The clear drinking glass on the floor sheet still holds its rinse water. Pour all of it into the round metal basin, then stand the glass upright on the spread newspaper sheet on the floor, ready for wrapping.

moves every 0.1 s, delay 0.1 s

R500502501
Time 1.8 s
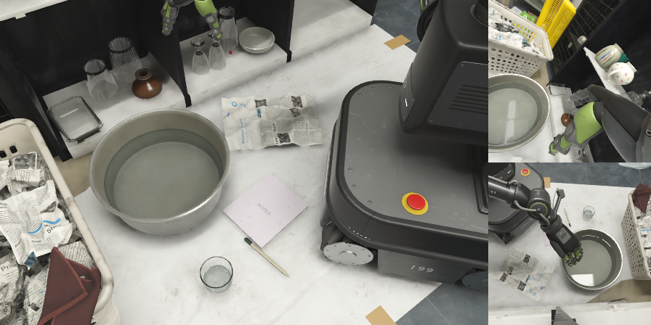C554 R475618419500600500402500521083t516498613i525600610m507602614r489602610l471598591e570550442

R500502500e502496492
Re503490480
Re504488471
Re504489469
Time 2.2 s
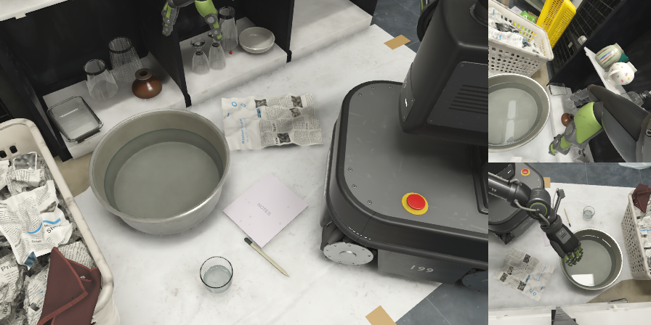C554 R475619419500600500402500521083t516498613i525600610m507602614r489602610l471598591e570548438

Re503491470
Re502493471
Re502495473
Re502497474
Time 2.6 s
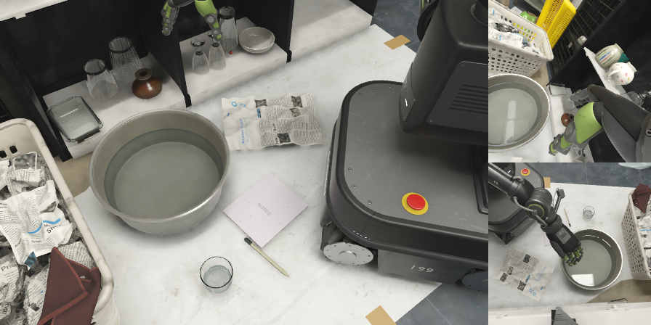C554 R475619419500600500402500521083t516498613i525600610m507602614r489602610l471598591e572544426

Re501499475
R500503498498500500500e501500480
R500506490494501501500e501500492
R500511480490502503500
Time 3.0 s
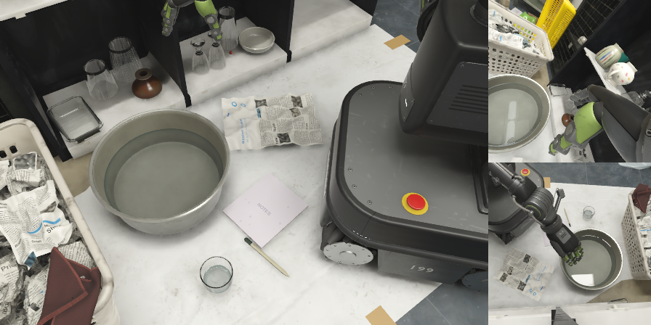C554 R475619418499600499402500521083t516498613i525600610m507602614r489602610l471598591e572544417

R501517467486502504500
R504521459484502505500
R506524455484502505500
R508526453484502505500
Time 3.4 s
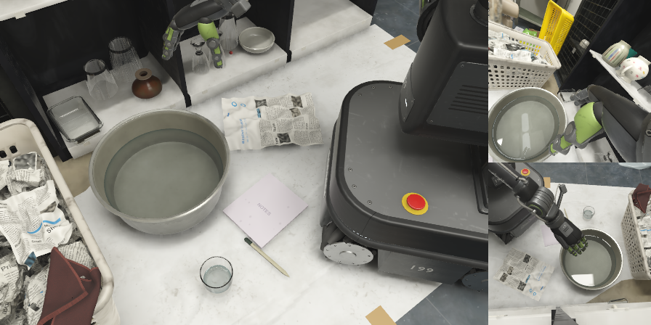C554 R476625404493598480403498524083t516498613i525600610m507602614r489602610l471598591e571544416

R509528453484502504500
R510529454485502504500
R510530455486502504500
R511532455486502504500
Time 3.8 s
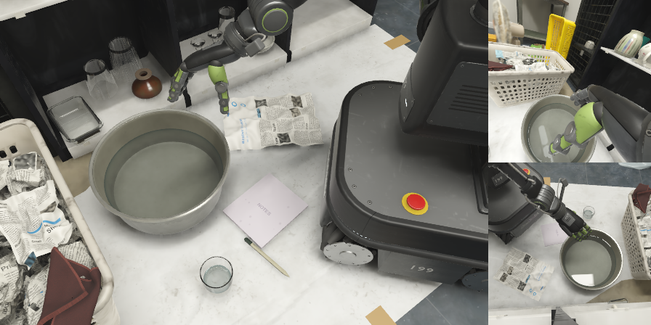C554 R479636384486590460404498528083t516498613i525600610m507602614r489602610l471598591e568546412

R512533457486502504500
R513535457486502504500e471520496
R513538459486502504500e462527507
R512540461486502504500e455537515
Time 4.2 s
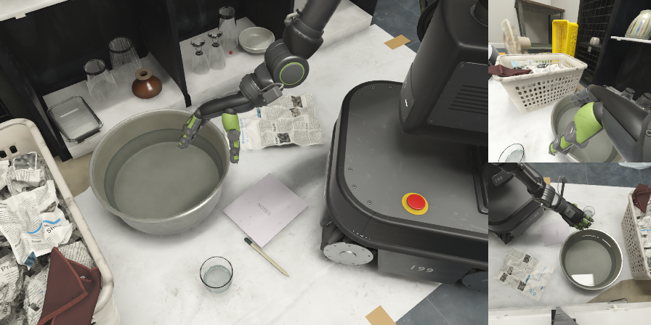C554 R484649365480580444405498531083t516498613i525600610m507602614r489602610l471598591e559552406

R511541463486501504500e453549518
R511544465485502504500e454563520
R510547469485502505500e461573516
R508550474485502505500e471579511
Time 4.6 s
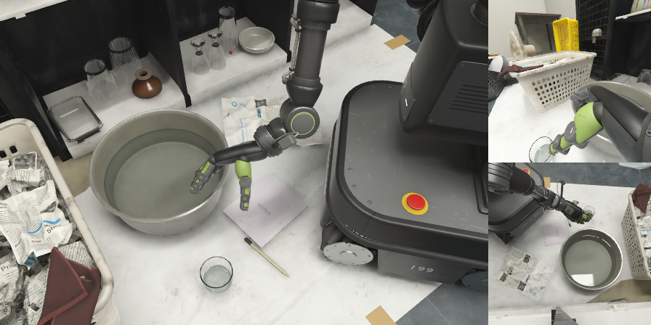C554 R489666350474566430406499534083t516498613i525600610m507602614r489602610l471598591e541571413

R506551480485502505500e482579505
R505549486486502504500
R504540492489501503500e500557503
R502528497493500502500e503542507
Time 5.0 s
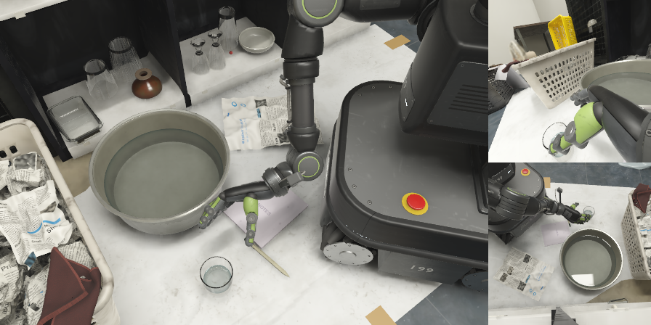C554 R491683342468551420407500537083t516498613i525600610m507602614r489602610l471598591e532601415

R500514501e502521506
R500505501499500501500
hold
hold
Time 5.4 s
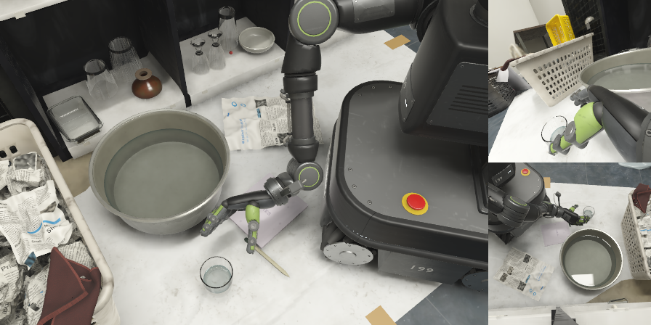C554 R491689341467545417407500537083t516498613i525600610m507602614r489602610l471598591e533612417

hold
hold
R499502500
R498502500
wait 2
R498510496
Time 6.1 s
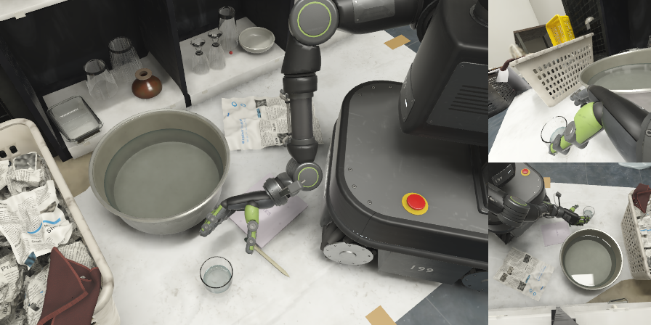C554 R491690341467545417407500537083t516498613i525600610m507602614r489602610l471598591e533612417

R494519491
R491529484e509532488
R489532480e514541489
R489531478e518543488
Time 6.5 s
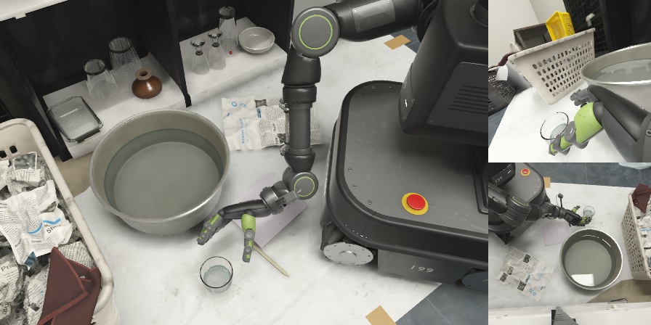C554 R489694338467545417407500537083t516498613i525600610m507602614r489602610l471598591e535619414

R490526478e520537486
R492519483e517527486
R495512489e512516489
R497505494e506507494
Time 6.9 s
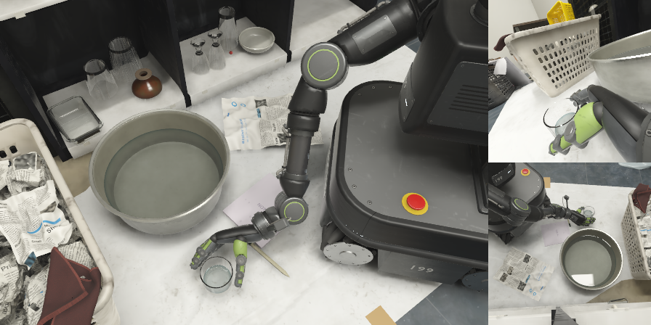C554 R485706329467545417407500537083t516498613i525600610m507602614r489602610l471598591e542634408

hold
R500501500
hold
hold
Rt500505500i500496501m500495500r500496501l501497502
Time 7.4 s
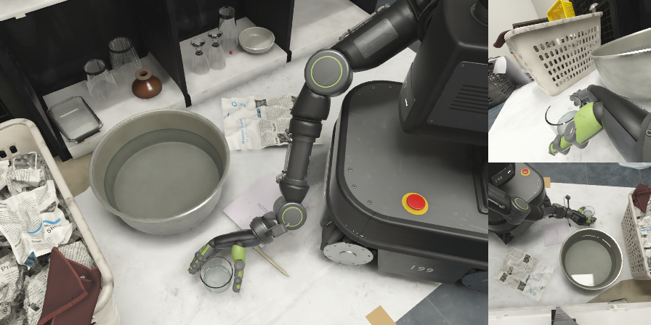C554 R484707327467545417407500537083t516498613i525600610m507602614r489602610l471598591e544636406

hold
Rt500505500m500495500r500496501
Rt500504500m500495500r500494500l500497501
Rt500504500m500495500r500494500l500497501
Rt500504500i500503499m500495500r500495500l500499501
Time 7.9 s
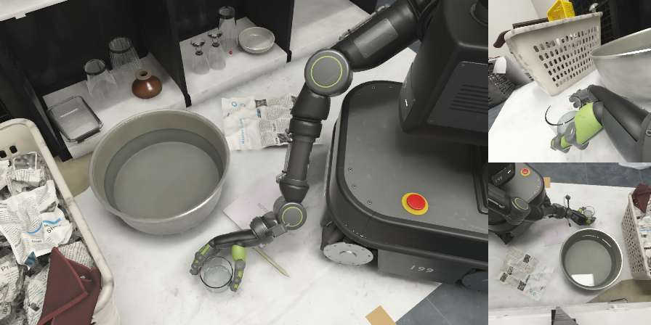C554 R484707327467546417407500537076t516504613i525596611m506596614r489596611l471594593e544636406

Rt500504500i500504499m500495500r500495500l500502499
Rt500499500m500495500r500495500
Rm500495500r500495500l500499500
Rm500495500r500495500l500501500
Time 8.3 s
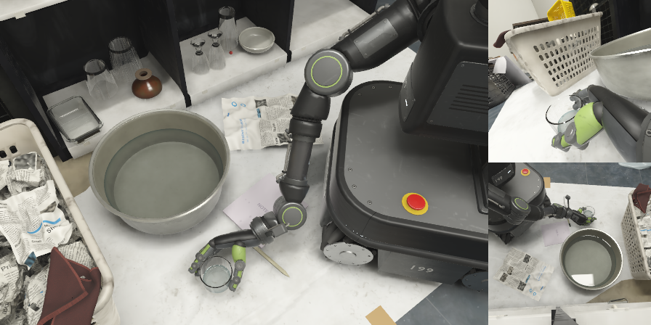C554 R484707327467546417407500537073t516506613i525600610m506589614r489588611l471594593e544636406

Rm500495500r500495500
Rm500495500r500495500
Rm500495500r500495500l500498501
Rm500495500r500499500l500497502
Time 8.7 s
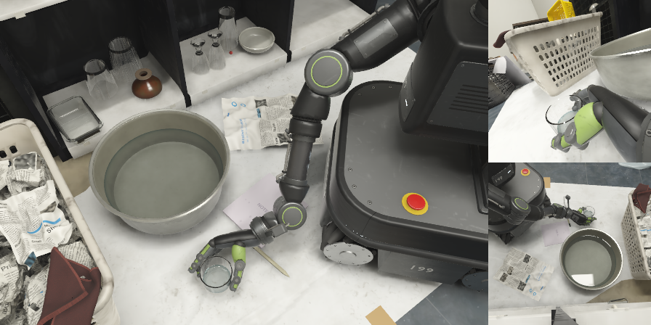C554 R484707327467545417407500537071t516505613i525600610m506584614r489583611l471595592e544636406

Rm500495500
Rt500506500i500498501m500499500r500505500l500496502
Rt501520499i500492502m500496499l501494502
Rt502533496i499486503m500493498
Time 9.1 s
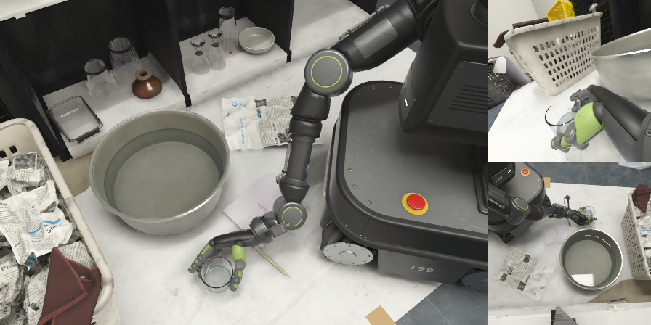C554 R484707327467546417407500537070t516504613i525600610m506581614r489583611l471591594e544636406

Rt502535495i499486503m500490498r500499500
Rt503536492i499486502m500482497r500495500l500499501
Rm500482497l500496502
Rt503536492m500481497r500495500
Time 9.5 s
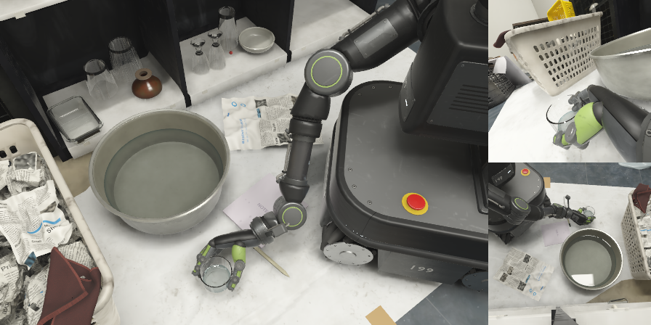C554 R484707327467545417407500537060t516510614i524591612m506583614r489585611l472586596e544636406

hold
hold
R500498500
R500493500e497498508
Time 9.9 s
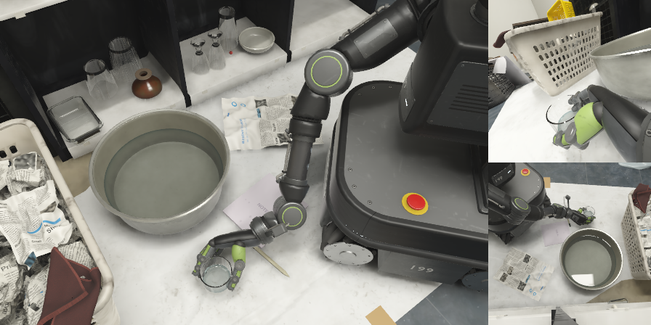C554 R484707327467546417407500537060t516510614i524590613m507582615r489583611l472581598e544636407

R499484500e494495514
R499477501e491489516
R499468502
R498462503t504537491i500490501r500496500
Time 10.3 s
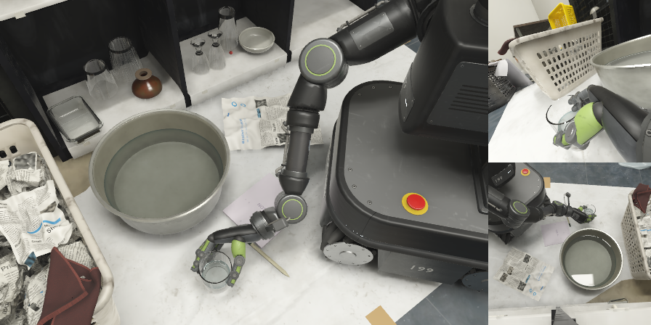C554 R484700328467546418407500537060t515510614i524590613m507582615r489583611l472581598e541634411

R497458506499501500500
R496458508499502500500
R496467508500503500500
R496478507500503500500e494481506
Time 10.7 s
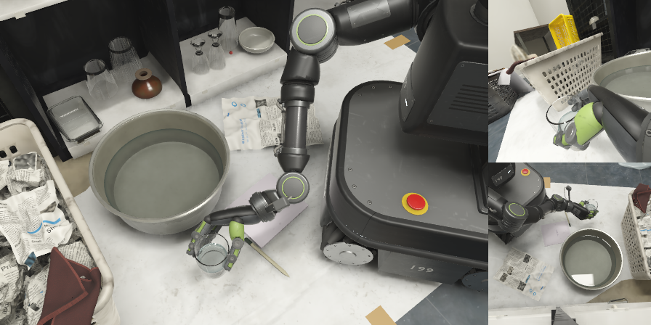C554 R483683330465545418408500539059t516510613i524588613m507582615r489583611l472581598e536623419

R498490504
R499497502
hold
Rt505537492i501493501m499482496
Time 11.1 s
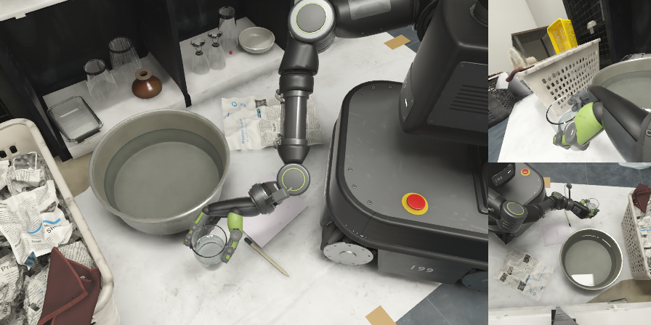C554 R482679332463546419409500541059t516510613i524588613m507582615r489583611l472581598e534618420

hold
R498495504500501500500
R496486509500503500500
R491477519500507500500
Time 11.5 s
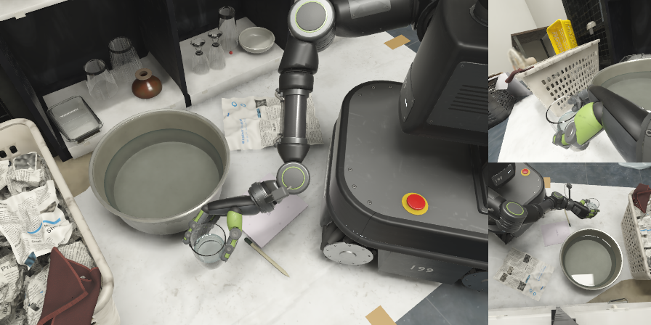C554 R481677333462546419409500542060t517510613i525590613m506582615r489583611l472581598e534617421

R487473531500511500500
R482475542500514500500
R479482547499514500500
R477489551500512500500
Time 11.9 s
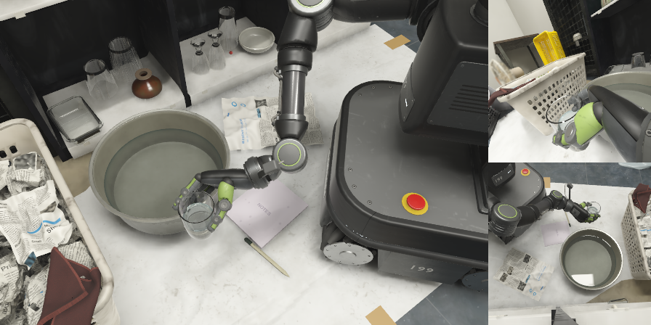C554 R476667346450546426417500556060t517510613i525590613m506582615r489583611l472581598e534610428

R477494553502510500500
R477497553504507501500
R477499552507504501500
R477500553510502501500e510488525
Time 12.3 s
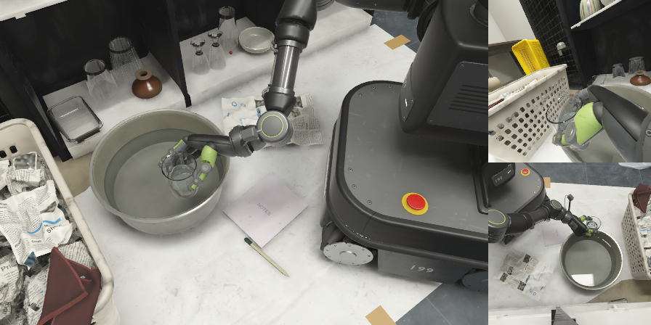C554 R467664365442547434424498565060t517510613i525590613m506582615r489583611l472581598e536605439

R478501553512499501500
R479502551514497501500
R479502547516496502500
R481503542518495502500t502537492r500496500
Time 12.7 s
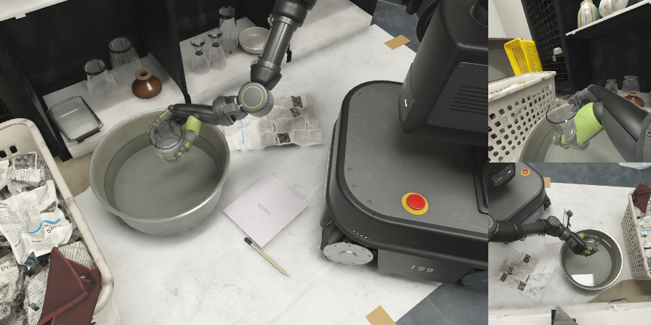C554 R457665389441558443424484562060t517510613i525590613m506582615r489583611l472581598e540600448

R484504537519494501500
R488504528519493501500
R493504517519493501500
R496504508519492501500
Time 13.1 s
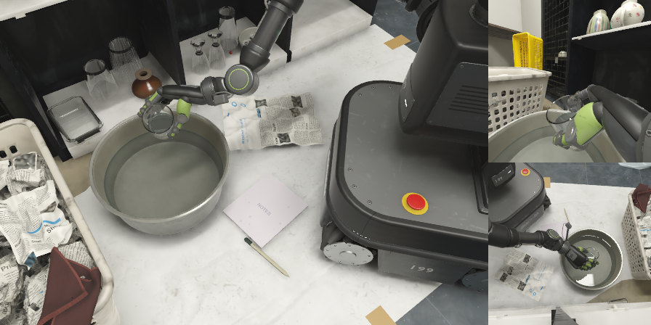C554 R451666403445570455419467548060t516510613i525590613m506582615r489583611l472581598e542596451

R497504504519492502500
R498506503518493502500t503540490i499485501m500482497r500495500l500499500
R499506502519493501500
R499507502519493501500
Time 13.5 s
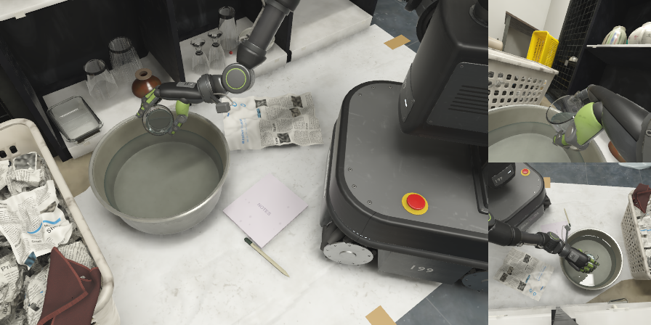C554 R450668405447579469416455529059t516510613i525588613m506582615r489583611l472579598e541593447

R499507501519493501500
R499507501519493501500
R498507501519493502500
R498507501519493502500
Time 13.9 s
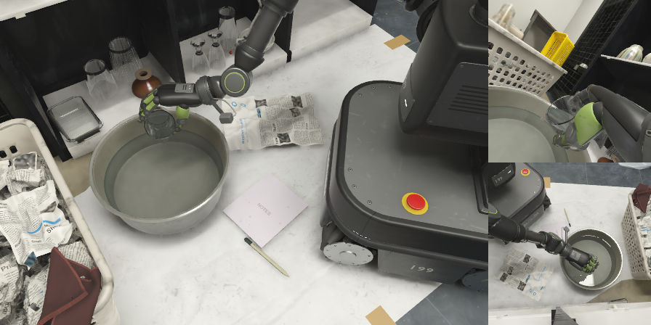C554 R450671406448585486414449507059t516509613i524587613m507582615r489583611l473577598e539590442

R498508500519492501500e496497488
R499507500519492501500
R499508500519493501500
R499507499519493502500
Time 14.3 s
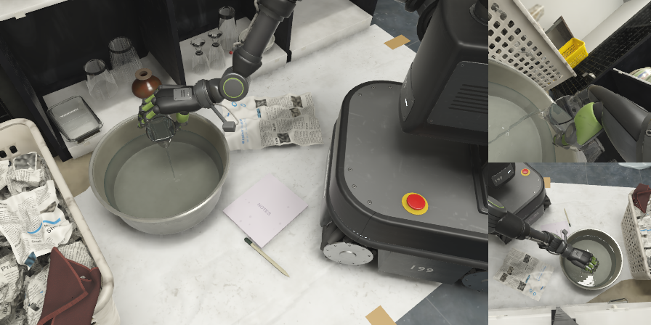C554 R449674406447585504416448483059t516509613i524587613m507582615r489583611l473577598e537589437

R499505499519493502500
R499504499519492501500
R498502499519493501500
R499501498518493501500
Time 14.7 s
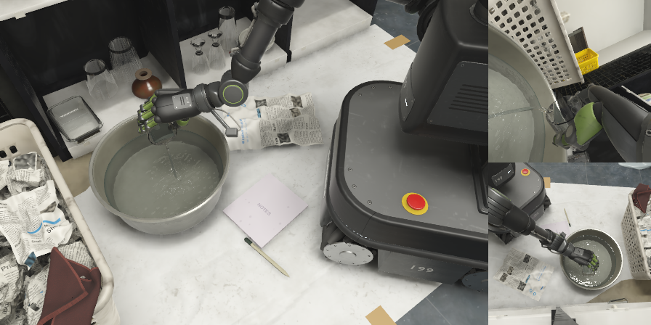C554 R449675406444580521420454461059t516509613i524587613m507582615r489583611l473577598e535588430

R499500497519493502500
R499501498519492501500
R499501498519493501500
R499500498517493501500
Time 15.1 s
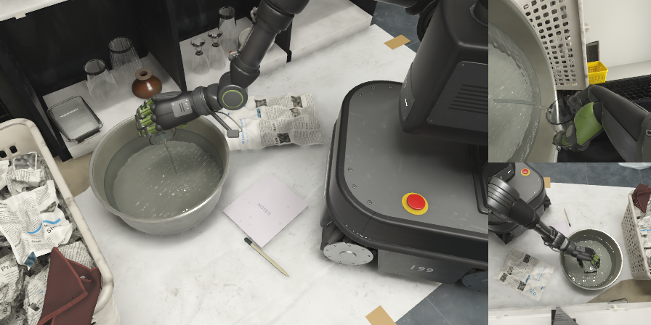C554 R448675406439571535426466442059t516509613i524587613m507582615r489583611l473578598e534586422

R500500497515494501500e500499490
R500501499510496501500
R500501499
hold
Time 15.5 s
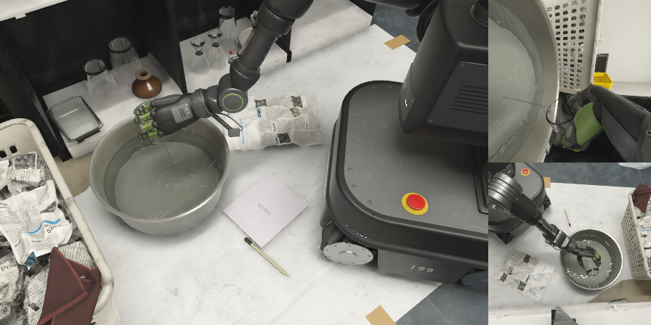C554 R448674405435563543431476431059t516509613i524587613m507582615r489583611l472578598e535585417

hold
R500502500500500500500
hold
R500502501496502500500
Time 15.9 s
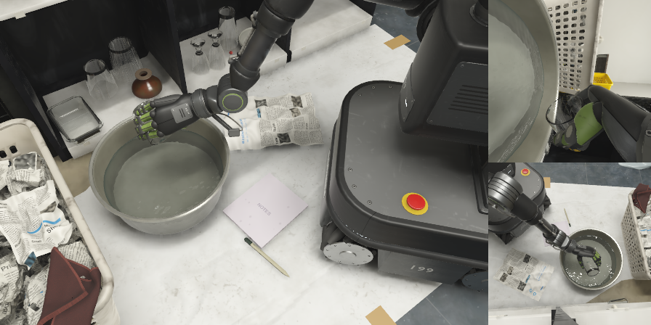C554 R448674405435563543431477431059t516509613i524587613m507582615r489583611l472578598e535585417

R500501501491504499500
R501502502484506498500
R501502504479508498500
R501503504476509498500
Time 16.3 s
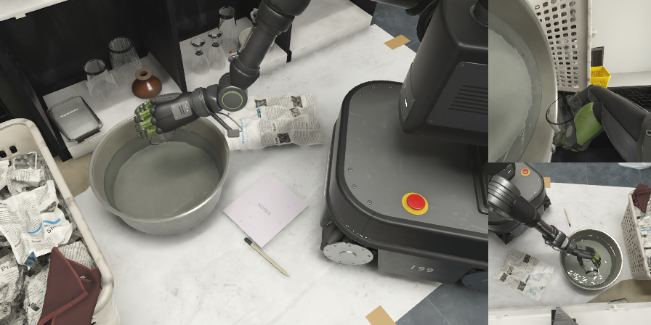C554 R448674405438569538428470438059t516509613i524587613m507582615r489583611l472578598e534586420

R501502504475510498500
R502501503474510498500
R502498503474510498500e504507527
R504495504474510499500
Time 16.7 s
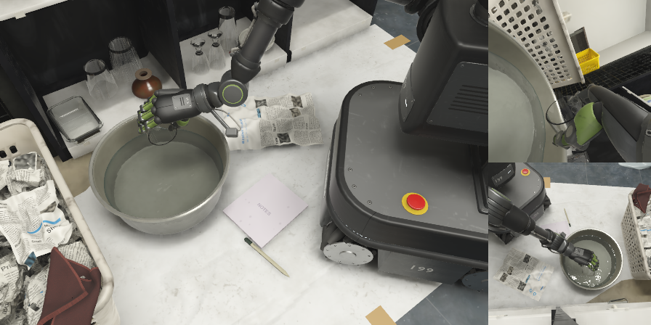C554 R449675406445582517419452466059t516509613i524587613m507582615r489583611l472578598e535588430

R509493508474510498500
R519492514475510498500
R527490520475510498500
R534491524476509498500
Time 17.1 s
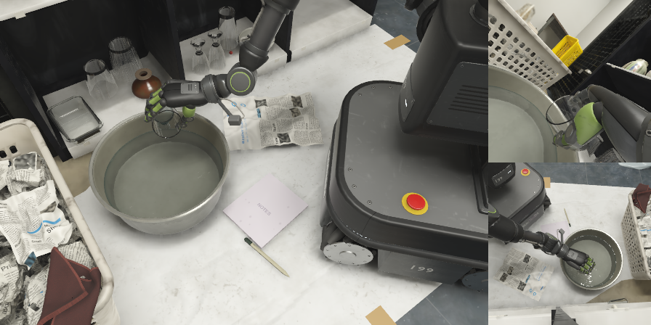C554 R453672409448585497415448493059t516509613i524587613m507582615r489583611l472578598e539588442

R539491528476509498500
R543492530477509498500
R545493531477509498500
R545495531477508498500
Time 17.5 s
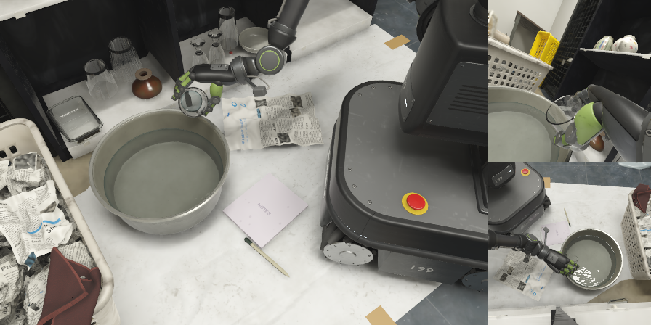C554 R469668419448582475415452522059t516509613i524587613m507582615r489583611l472578598e552587461

R545498531477508498500
R545500531477509498500e570521534
R543502528478508498500
R535505522482507498500
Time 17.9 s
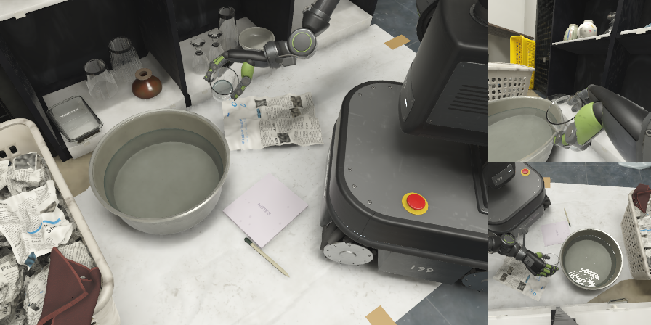C554 R489665433444570455419467549059t516509613i524587613m507582615r489583611l472578598e576592476

R525506515487505498500
R518507509489503498500
R516506507489503499500
R519508512488504500500
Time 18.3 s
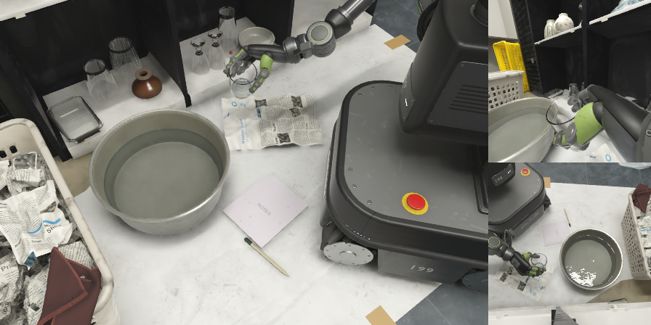C554 R499666438442561446422480560059t516509613i524587613m507582615r489583611l472578598e603607479

R527514518484507499500
R534523523481508498500
R536533525484506499500
R533542524490504500500
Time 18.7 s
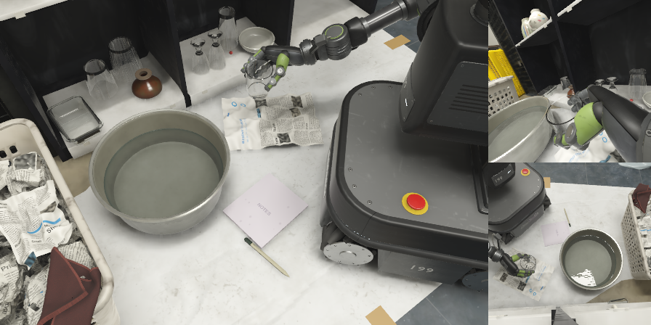C554 R511672445438549439428495569059t516509613i524587613m507582615r489583611l472578598e625621469

R526550518495502500500
R519553512
R510549506e495529475
R505541503e490518489
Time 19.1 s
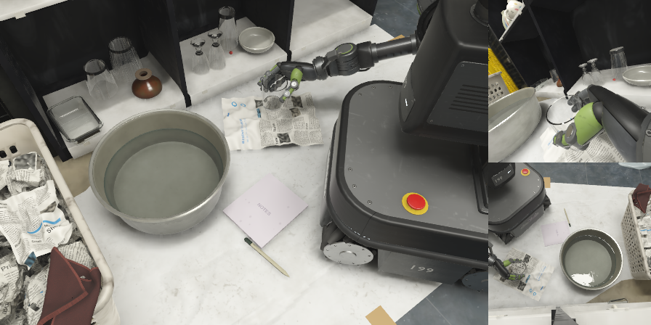C554 R520692452436545437430500571059t516509613i524587613m507582615r489583611l472578598e635638448

R502532502e490511497
R501524501e492507499
R500518501e494505501
R501513501e496503501
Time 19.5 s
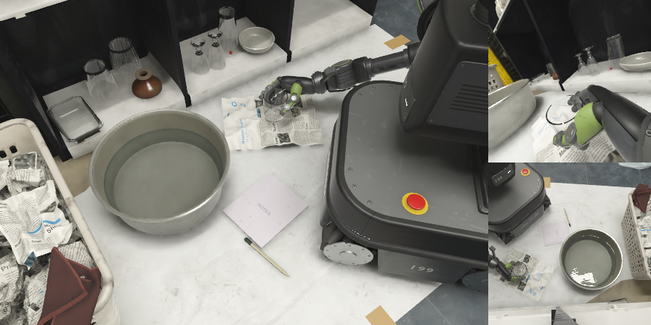C554 R521704452436545437430500571059t516509613i524587613m507582615r489583611l472578598e631645445

R500510500e497502501
R500508500500500499500
Rt505541490m499482497l499500500
hold
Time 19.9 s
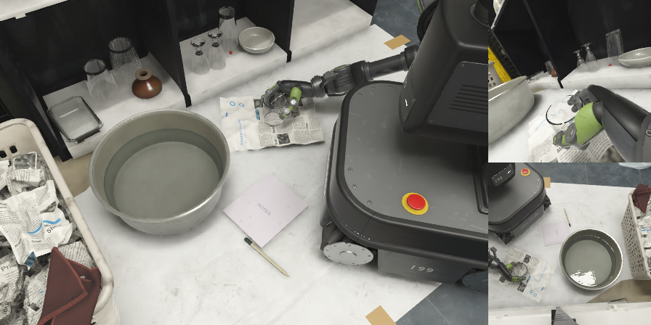C554 R521707452437545437430500571059t516509613i524587613m507582615r489583611l472578598e630646445

hold
hold
hold
R500502500
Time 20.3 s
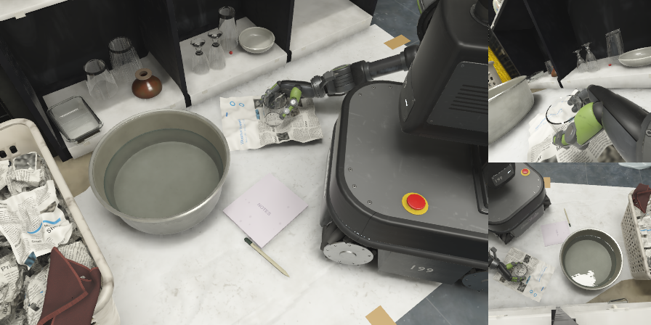C554 R521707452437546437430500571059t516509613i524587613m506582615r488583611l472576599e629646446

R501502500
hold
hold
hold
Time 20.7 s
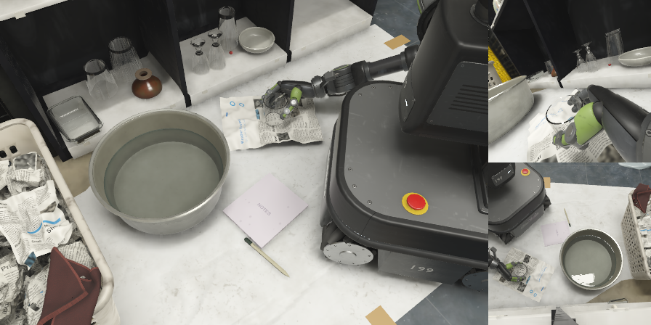C554 R521707452437546437430500571059t516509613i524587613m506582615r488582611l472577599e630646445

R500503500t502528496i500492501m500488498r500497500l500501500
Rt500507500i500498500m500497500r500499500
R500503500t500499500i500501500m500501500r500501500
Rt500499500m500502500r500502500l500501500
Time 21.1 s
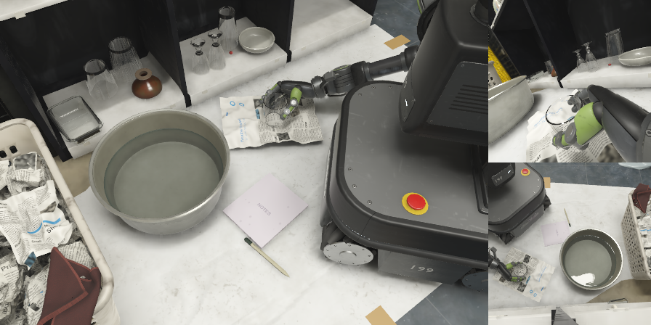C554 R521707452437545437430500571061t516508613i524588613m506582615r488583611l472577599e629646445

Rt500499500i500502500m500502500r500503500l500502500
Rt500499500i500501500m500503500r500503500l500503499
Rt500496499i500506498m500509499r500507500l500508498
Rt500492499i500510497m500516499r500511500l500514495
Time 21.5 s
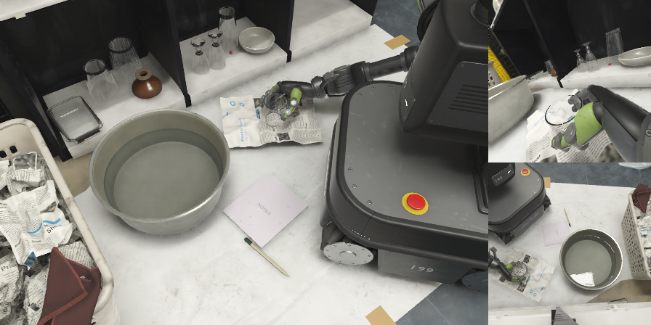C554 R521707452437546437430500571066t516505613i525591612m506585615r488586611l472578598e629646445

R501499501t500490499i500511496m500516499r500513499l499517493e501496505
R503496503t500494501i501508498e503493507
R505491505t500498501e506488510
R506485507r500502500l499505497e508485511
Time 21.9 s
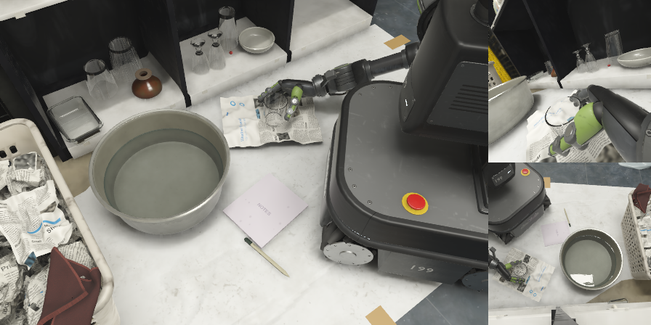C554 R522706453437546437430500571083t516496613i525599610m506601614r488599611l472592594e630645447

R507478508t500502500r500502500l499505497e511480511
R507472508r500502499
R506466507
R505461506
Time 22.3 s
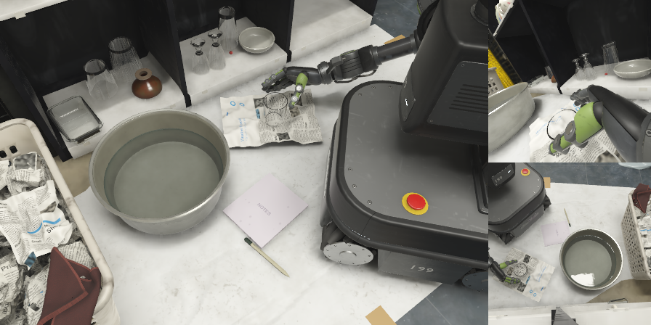C554 R525696456437546438430500571083t516498613i525601609m506602614r488600611l471595592e634637451

R503458503
R501460501
R499469499
R498478499
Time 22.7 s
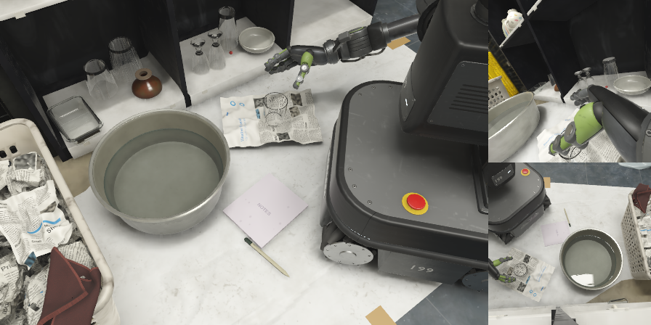C554 R527681457437546438430500571083t516498613i525601609m506602614r488598611l471595592e639624455

R499489500
hold
hold
hold
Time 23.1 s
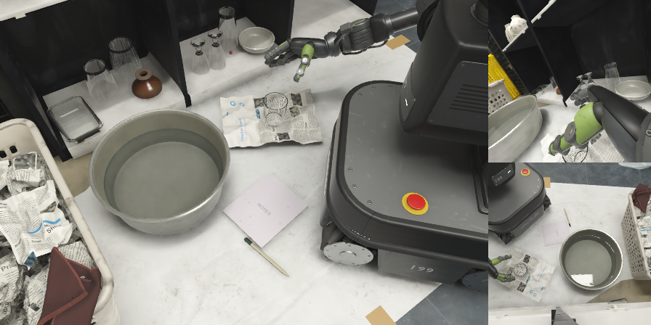C554 R526674457437546438430500571083t516498613i525601609m506602614r488598611l471595592e640620457

hold
hold
hold
hold
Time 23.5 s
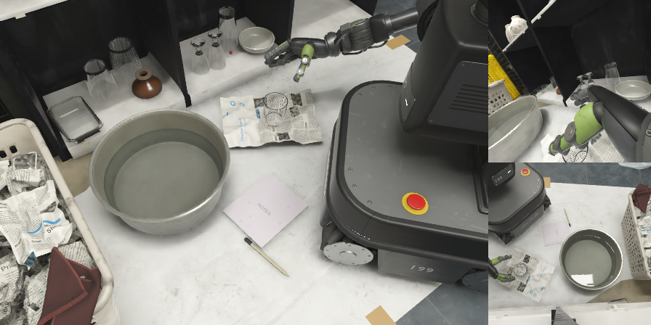C554 R526674457437546437430500571083t516498613i525601609m506602614r488598611l471595592e640620456

hold
hold
hold
hold
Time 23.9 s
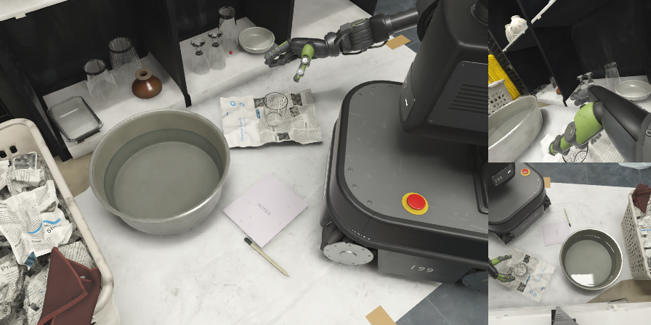C554 R526674457437546437430500571083t516498613i525601609m506602614r488598611l471595592e640620456

hold
hold
hold
hold
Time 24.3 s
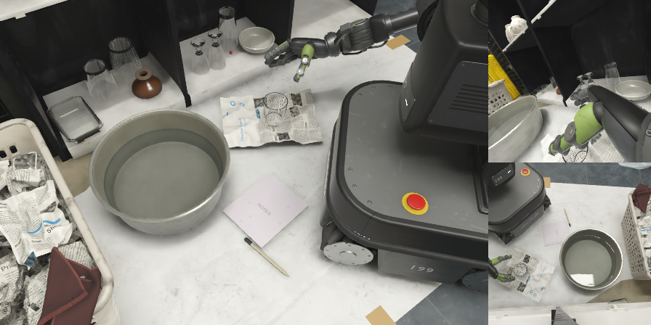C554 R526674457437546437430500571083t516498613i525601609m506602614r488598611l471595592e640620456

done
